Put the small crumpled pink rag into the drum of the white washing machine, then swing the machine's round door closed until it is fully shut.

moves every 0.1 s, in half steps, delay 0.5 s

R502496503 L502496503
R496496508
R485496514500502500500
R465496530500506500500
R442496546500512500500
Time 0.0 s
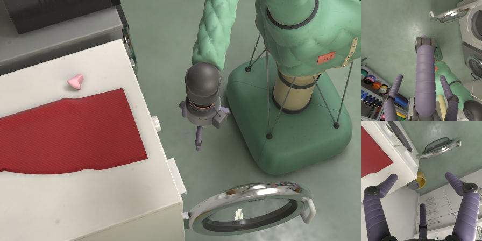C563 R508833406500600500594500533102e533758489 L632829430500600500406500467102e664755511

R420496563500516500500 L500498503
R403496577500518500500
R392496585498520501500
R387496589498522501500
R385496590500522500500
R384496591501522502500
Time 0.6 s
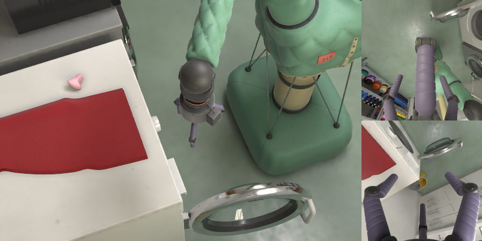C563 R503833409500600500595500531102e532758491 L633829430500600500406500467102e664756511

R384498591501522502500
R385498590501522502500
R385498590501522502500
R385496590501520502500
R384496591501520502500
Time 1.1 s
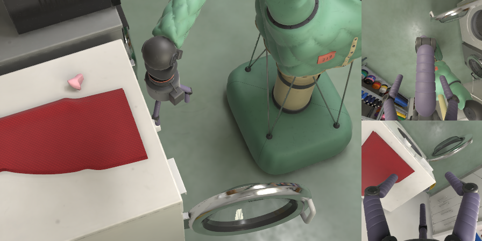C563 R484833424500600499598500518102e528756499 L632829430500600500406500467102e664756511

R384498591500522500500
R384498591500522500500
R384498591500522500500
R384498591500522503500
R385498590500522503500
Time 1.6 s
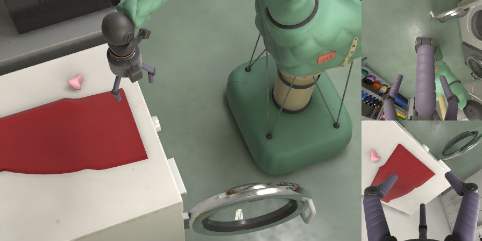C563 R458833443500600500600500502102e522759501 L632829430500600500405500467102e664756511

R393498587501520502500
R401498578501518502500
R419498565501514502500
R441498548500510503500
R466498531
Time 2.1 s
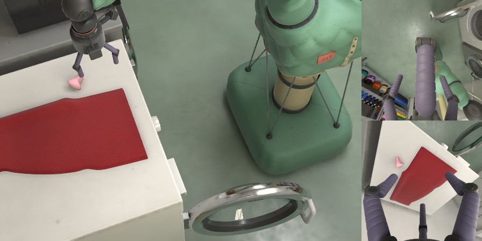C563 R434834461501600500599499486102e511767502 L632829430500600500406500467102e664756511

R485496517500504500500
R496496508500502500500
hold
hold
hold
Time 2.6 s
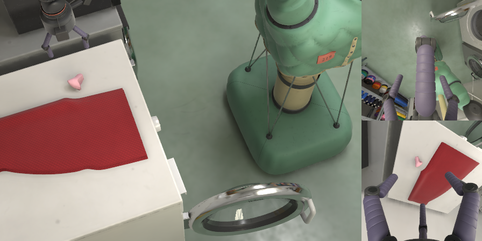C563 R415834475500600500597500475102e497781504 L632829430500600500405500467102e664756511

hold
R502498503
R504496505
R505494506
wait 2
R502496503
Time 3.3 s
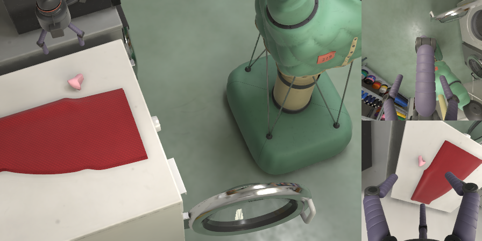C563 R412834477500600500596500473102e495783505 L632829430500600500405500467102e664756511

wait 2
R502500503 L502500503
R502508503e496518498 L502508503e498512497
R502522503e496532498 L502522503e498526497
R502536503e496548498 L502538503e498542497
R501550502e498554497 L500552503e498552497
R502560503e499556498 L500560503e498556497
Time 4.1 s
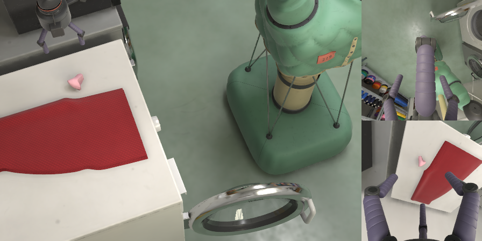C563 R413834477500600500596500473102e495783505 L632829430500600500406500467102e664756511

R502560503e498558497 L501558504e498558497
R502556503e498560497 L502554503e498558497
R502550503e496560498 L502552503e498556497
R502550503e496560498 L502552503e498556497
R502548503e496558498 L501550502e498554497
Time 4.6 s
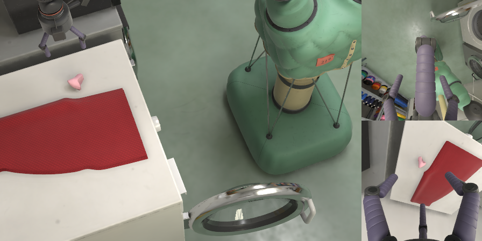C563 R413839477500600500596500473102e495788505 L632835430500600500405500467102e664761511

R502546503e496558498 L501548502e498554497
R502548503e496558498 L501546502e498554497
R502550503e496560498 L501550504e498554497
R502554503e496562498 L501552504e498556497
R501552502e496562498 L501554504e498558497
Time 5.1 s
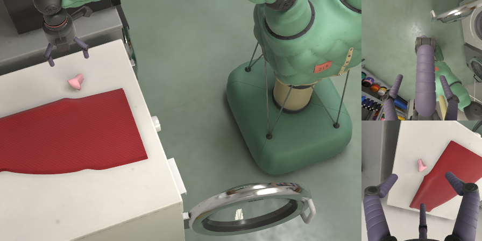C563 R413850477500600500596500473102e495798505 L632845430500600500406500467102e664772511

R501552502e496562498 L501554502e498558497
R501550502e496560498 L501550502e498558497
R502548503e496560498 L501548502e498556497
R502542503e496562498 L502540503e497556500
R502530503e496554498 L502530503e497546500
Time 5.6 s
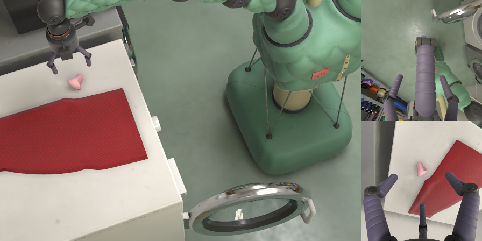C563 R413862478500600500596500473102e495809505 L632857430500600500406500467102e664783511

hold
hold
hold
hold
R502502503
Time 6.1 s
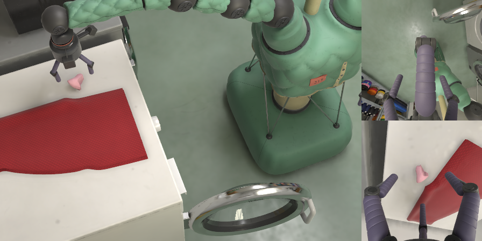C563 R413873477500600500596500473102e495820505 L632868430500600500406500467102e664794511

R501508504
R499518506 L500498503
R498536504
R498550504
R498556504
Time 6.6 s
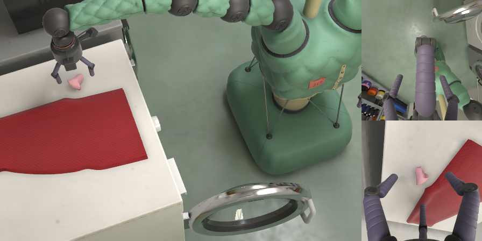C563 R413875477500600500596500473102e495824505 L633870430500600500405500467102e664797511

R501552504
R501538504
R502524503
R501510502
hold
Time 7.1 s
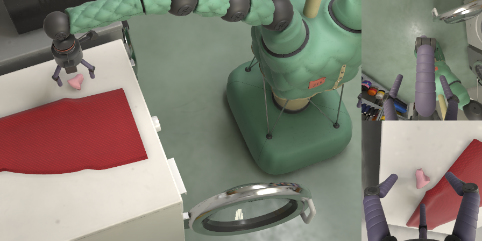C563 R412879478500600500596500473102e495824505 L632870430500600500406500467102e664797511

R501500502
hold
hold
R502496503500500500460
R502496503500500500460
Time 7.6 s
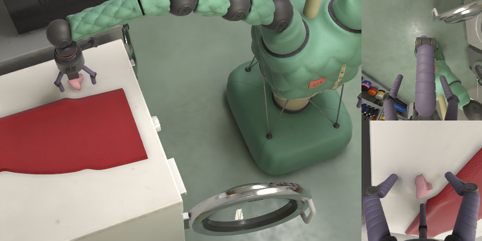C563 R412888478500600500596500473102e495824505 L632870430500600500406500467102e664797511

R502496503500500500460
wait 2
R501498502500500500460
R501498502500500500460
R501496502500500500460
R501496502500500500460
hold
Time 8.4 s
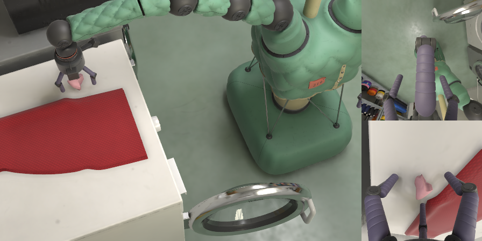C563 R412889478500600500596500473096e495824505 L632870430500600500406500467102e664797511

hold
hold
R502490503
R505476504
R518456504
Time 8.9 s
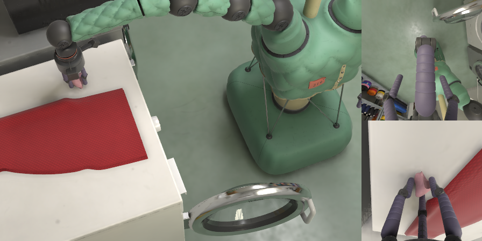C563 R412889478500600500596500473036e495824505 L632870430500600500406500467102e664797511

R538434506
R560426507
R582432508
R586450510
R574470509
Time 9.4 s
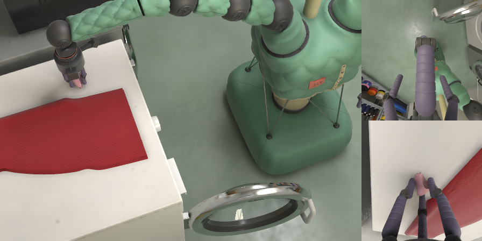C563 R412888478500600500596500473031e495824505 L632870430500600500406500467102e664797511

R552482506
R528492504
hold
R505496504
hold
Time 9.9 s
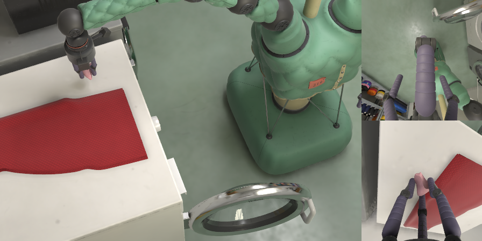C563 R422877479500600500596500473031e506810508 L632870430500600500406500467102e664797511

hold
R512496503502500503500
R526494505508498504500
R553492510516494508500
R578492513524488512500
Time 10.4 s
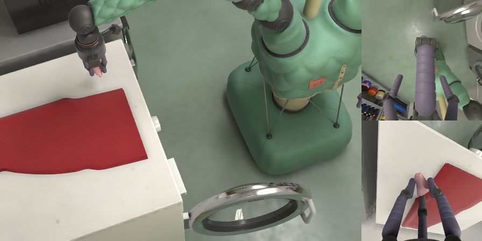C563 R430874479500600500596500473030e512805509 L632870430500600500405500467102e664797511

R606492517531484517500
R623492519536480520500
R629500525537476522500
R627508524537474522500
R617522524533470520500
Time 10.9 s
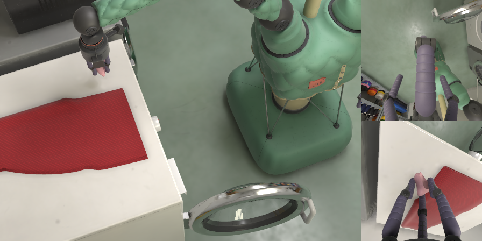C563 R433874480498600504597503474030e516802509 L632870430500600500406500467102e664797511

R605534523532468519500
R589548520531464517500
R576560517529462515500
R560572512525458513500
R546584508522456509500
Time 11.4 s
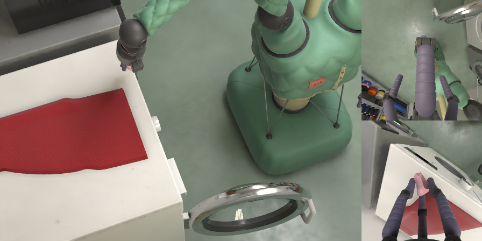C563 R454874483484596524597519488030e536790516 L632870430500600500406500467102e664797511

R532598506521454504500
R521610501520454503500
R512622499517454499500
R506630495516456498500
R502636493516458498500
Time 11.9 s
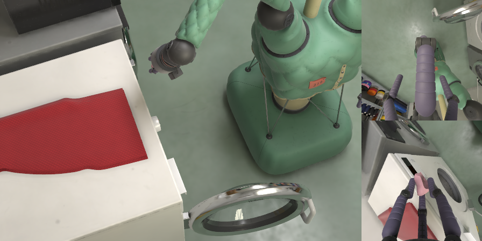C563 R475885487462584538593532521030e544788523 L632870430500600500406500467102e663797511

R499640488516460498500
R497642482513462500500
R493642478512464503500
R491642474509468508500
R487640473507472512500
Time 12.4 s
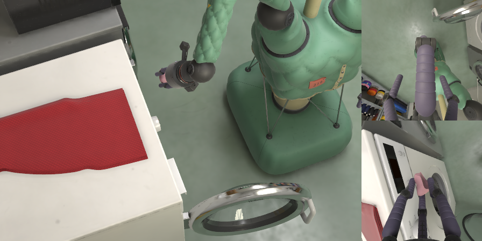C563 R479907487449578536580528553030e537793515 L632870430500600500406500467102e663797511

R481640469502476516500
R479638466499478518500
R474636462496480521500
R470634460494484522500
R463632455491488522500
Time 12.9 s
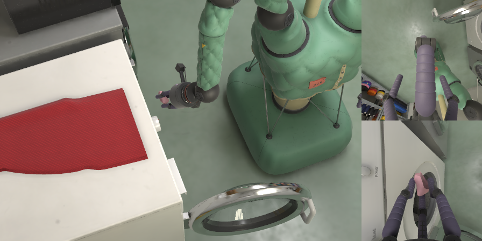C563 R478937483440574529563522574030e524810497 L632870430500600500406500467102e663797511

R456630453489492521500
R450626450487494520500
R444622450486498518500
R439618446487502513500
R432614444486506508500
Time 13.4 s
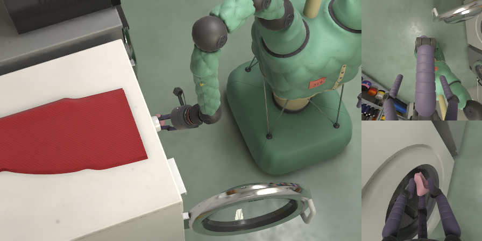C563 R473965476428566520548528583030e515839481 L632870430500600500405500467102e664797511

R428612442487508503500
R425610441486510498500
R425606439487510493500
R424602440486512488500
R425594441485510484500
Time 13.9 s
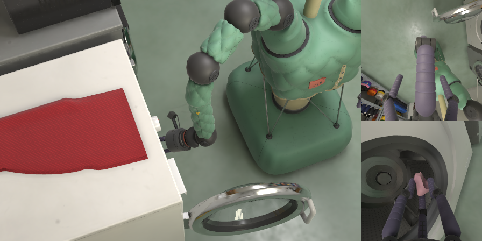C563 R464992465419558513542539582030e511871474 L632870430500600500406500467102e664797511

R426586446484508482500
R432574451483506481500
R436566456481502482500
R441556462478500481500
R446548468477498483500
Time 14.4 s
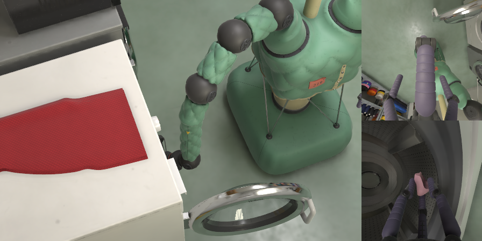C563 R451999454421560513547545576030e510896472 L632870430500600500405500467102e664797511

R449534473478496484500
R457524480479494486500
R466514485482494489500
R477506493485496494500
R486500495
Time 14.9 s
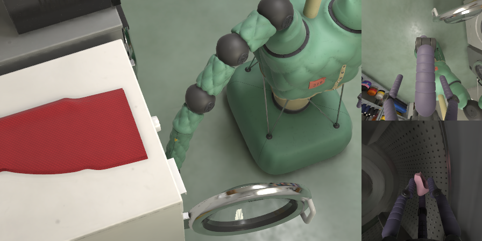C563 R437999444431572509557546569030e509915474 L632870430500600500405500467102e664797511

R494496499496498498500
hold
hold
hold
hold
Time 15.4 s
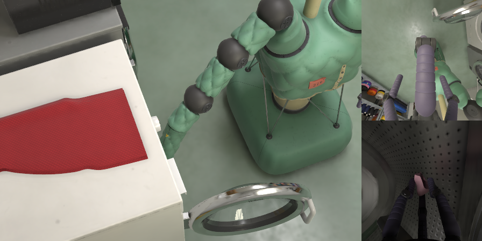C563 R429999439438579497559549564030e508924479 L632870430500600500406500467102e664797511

hold
R501494502
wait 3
R501494502500500500540
R501494502498500501540
R501494502498500501540
R501494502500500500540
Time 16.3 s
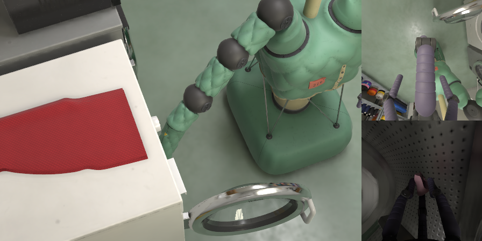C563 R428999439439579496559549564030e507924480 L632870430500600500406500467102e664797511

R501494502500500500539
hold
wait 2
R504492502501500502500
R511490502507500502500
R522482499515498506500
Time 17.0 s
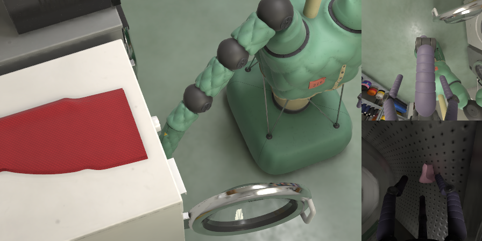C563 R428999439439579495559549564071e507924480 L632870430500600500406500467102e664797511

R536468495526496511500
R551452494534492515500
R566434495541486517500
R577420499543482513500
R586404504543480507500
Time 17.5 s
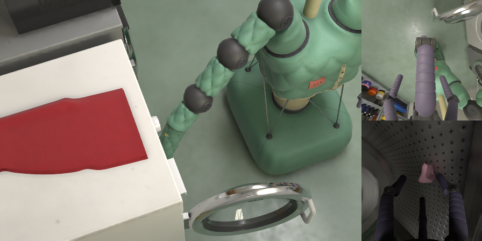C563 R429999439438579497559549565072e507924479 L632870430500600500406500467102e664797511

R592394508541478501500
R595386513536478495500
R598384513532478489500
R599382515525478483500
R600382512520480480500
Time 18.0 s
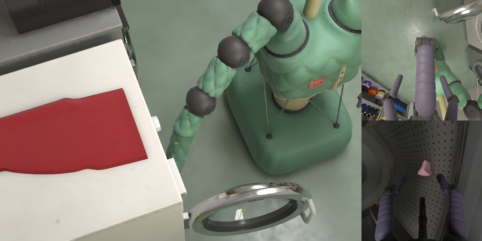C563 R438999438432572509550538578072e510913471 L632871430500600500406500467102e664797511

R603382510516480478500
R603382507512482476500
R605384505509482476500
R605384503507482477500
R606386500504482479500
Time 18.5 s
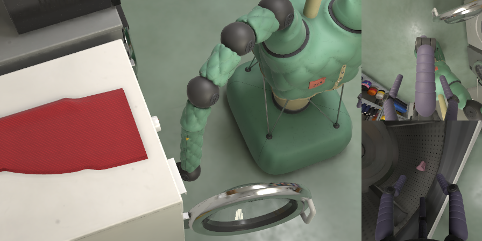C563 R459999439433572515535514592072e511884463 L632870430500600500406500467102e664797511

R607388499503482480500
R608388496501484482500
R610390492499484483500e545384523
R610390489498484484500
R612394485496484485500
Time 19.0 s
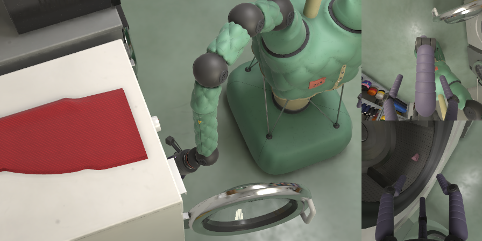C563 R480983440443581511524503597072e516855464 L632870430500600500406500467102e664797511

R612396482496484488500
R616398477493484490500
R618402473493484490500
R620406469491486492500
R622410462492486493500
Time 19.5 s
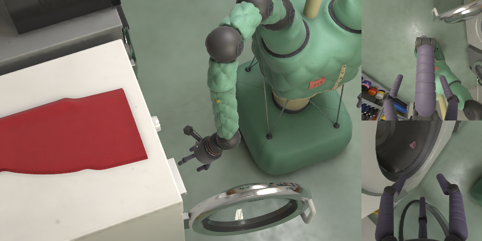C563 R502962439451587505512501599072e525830469 L632871430500600500406500467102e663797511

R623416457494488495500
R625422450496488495500
R628432443499488496500
R627444436501488494500
R624456428502490496500
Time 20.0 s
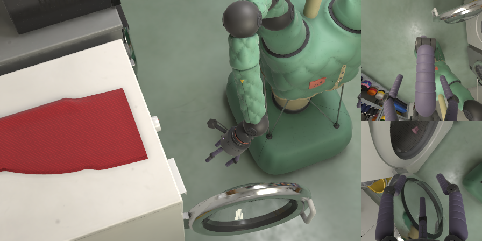C563 R525942433456590495501506600072e536812477 L632870430500600500406500467102e663797511

R617468426505492496500
R597480433506494498500
R574490449506496498500
R547496466504498499500
hold
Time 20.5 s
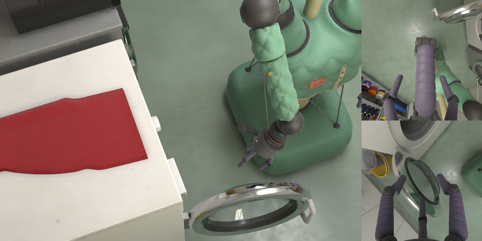C563 R550928422459591490492507599072e547805478 L632870430500600500406500467102e663797511

R510496493
hold
hold
R501496502
R503496500500500500460
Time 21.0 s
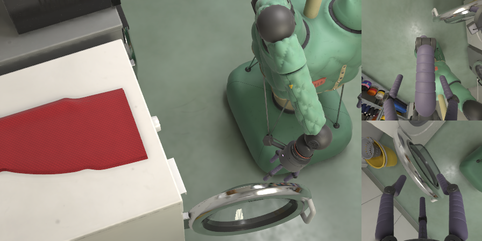C563 R566926411460591493489503599072e557808469 L632871430500600500405500467102e663797511

R510498493500500500460
R521502481503498500460
R540508464506498498460
R560518447510496497460
R575530427515496496460
R585546417518494494500
R584566418523492490500
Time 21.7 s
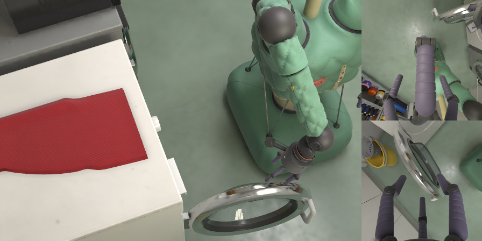C563 R567926410461592493489503599071e558809468 L632870430500600500406500467102e663797511

R575584427526492488500
R559604445529490485500
R542616466531490484500
R524618489532490483500
R512612509533490480500
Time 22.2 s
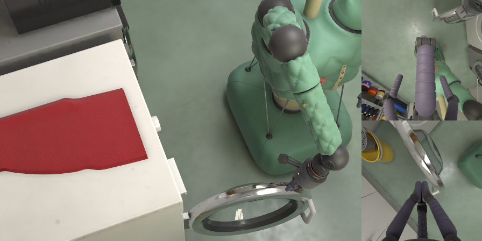C563 R577929400462592498487497599002e567819457 L632870430500600500405500467102e663797511

R504592525531490481500
R499570538529490483500
R498542550526490488500
R499522561522492493500
R497510572519492498500
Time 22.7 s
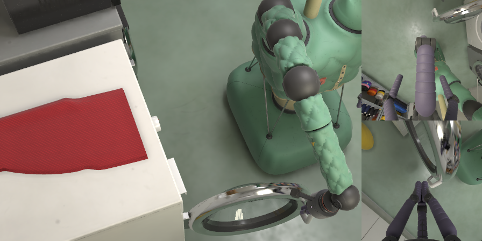C563 R591951387471594517479476595002e577844442 L632871430500600500405500467102e663797511

R496502584515494503500
R491498597512492506500
R487498611512492509500
R478496623510490510500
R470496631510488513500
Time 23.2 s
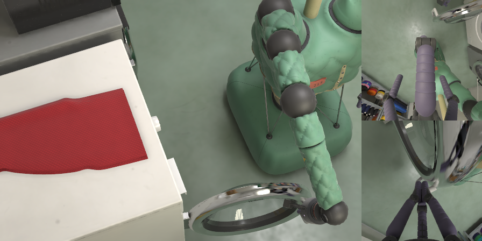C563 R591965394479592534470461587002e576857438 L632870430500600500406500467102e663797511

R462496638508486514500
R454494638507484515500
R445494635504484515500
R438494633502482516500
R429496627501482514500
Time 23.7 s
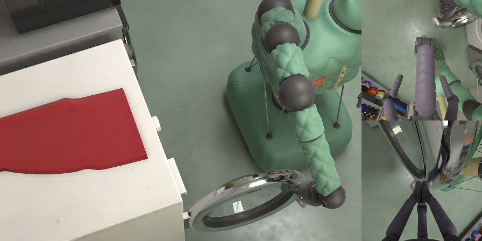C563 R589966414473587541467452581002e574849441 L632870430500600500405500467102e663797511

R423496624501480514500
R414496618501480514500
R409496615498482514500e461488515
R401496608500482513500
R396496602500484513500
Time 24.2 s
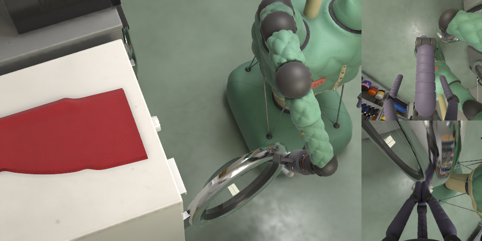C563 R580966438462583541464446576002e571840447 L632870430500600500405500467102e663797511

R390496594501486512500
R385496590500486510500
R381496581500488510500
R375496573500488510500
R370496564500488513500
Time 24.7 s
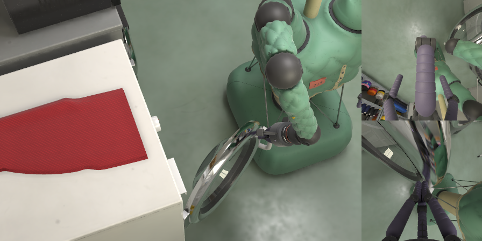C563 R563966463449579535459442571002e563836451 L632870430500600500406500467102e663797511

R368496558498488514500
R369496550497488515500
R372496540494490515500
R378494528494490515500
R383494521494490515500
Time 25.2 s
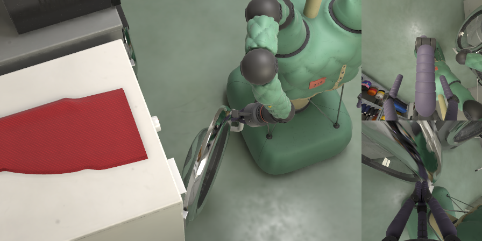C563 R538966482440574529456439566002e546838456 L632870430500600500406500467102e663797511

R393494514494490515500
R400496511494492515500
R409496506494494515500
R417496503494494512500
R426496501496494511500
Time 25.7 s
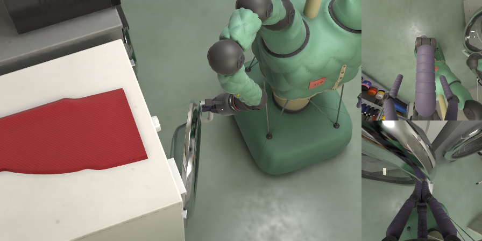C563 R514966491433570523457437564002e524842467 L632870430500600500406500467102e663797511

R432496499496494508500
R440496498496496508500
R445496497495496506500
R452496496496496505500
R455496497
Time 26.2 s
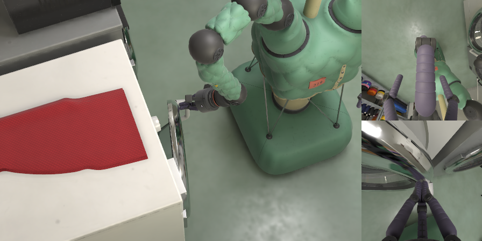C563 R494966494425564516459436564002e512844478 L632870430500600500405500467102e663797511

R460496493498496504500
R462496494497498502500
R465496494497498502500
R464496492
R460496490
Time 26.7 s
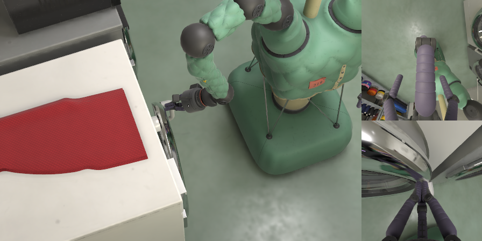C563 R480966493421560512460435565002e507844483 L632870430500600500405500467102e663797511

R456496488
R455496487
R455496487 L498498501
hold
hold
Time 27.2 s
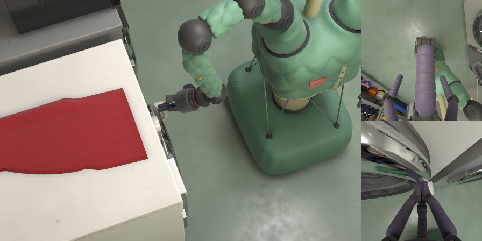C563 R474966493421560509459436565002e505844486 L633870430500600500406500467102e664797511

R464496490
R470496490
hold
hold
R493492498496500505540
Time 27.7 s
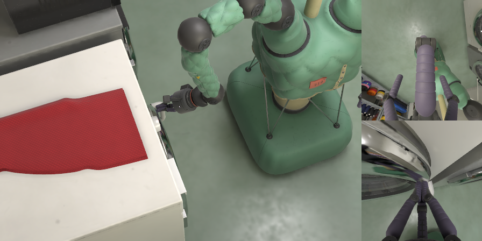C563 R472966492421561510458436564002e504843486 L633871430500600500405500467102e663797511

R520484503496500505540 L498496501
R560470509498500504540
R602454515500500503540
R629438514501500502540
R630428509500500503540
R610432502498500501540
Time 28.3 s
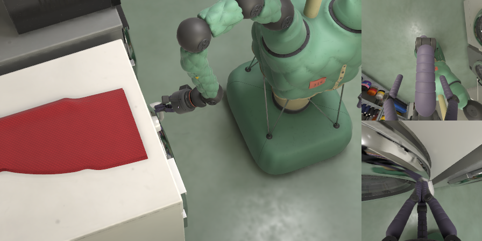C563 R471966492421560509459436565002e504843486 L632871430500600500405500467102e663798511

R583442500500500500540
R547462499500502500535
R523478500
hold
R503496500500500500500
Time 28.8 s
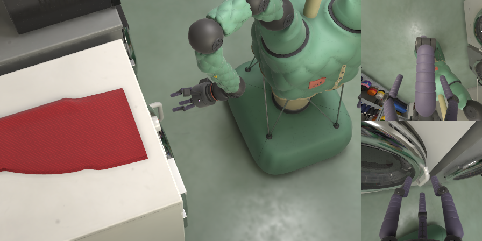C563 R491956493420559509460436565058e513838482 L633870430500600500406500467102e663797511

R501496502
hold
hold
hold
hold
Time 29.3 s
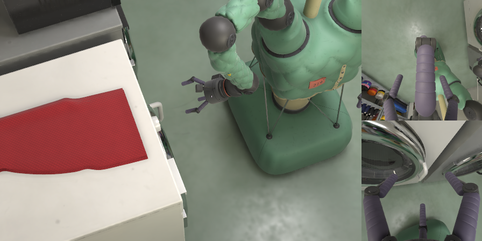C563 R499950493420559509460436565102e521832479 L632871430500600500405500467102e663797511

hold
hold
hold
hold
hold
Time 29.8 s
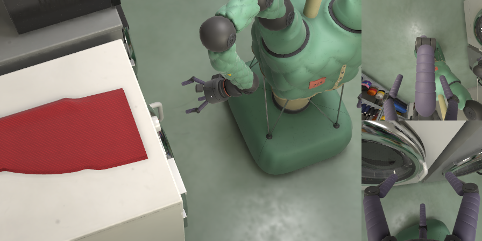C563 R499950493420559509460436565102e521832479 L632871430500600500406500467102e663797511

hold
hold
hold
hold
hold
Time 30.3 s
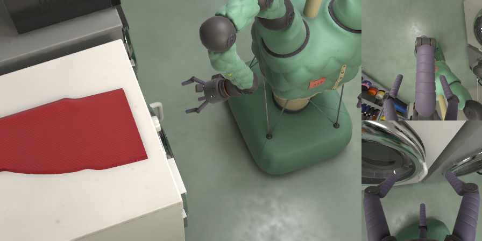C563 R499950493420559509460436565102e521832479 L632871430500600500406500467102e663797511

done
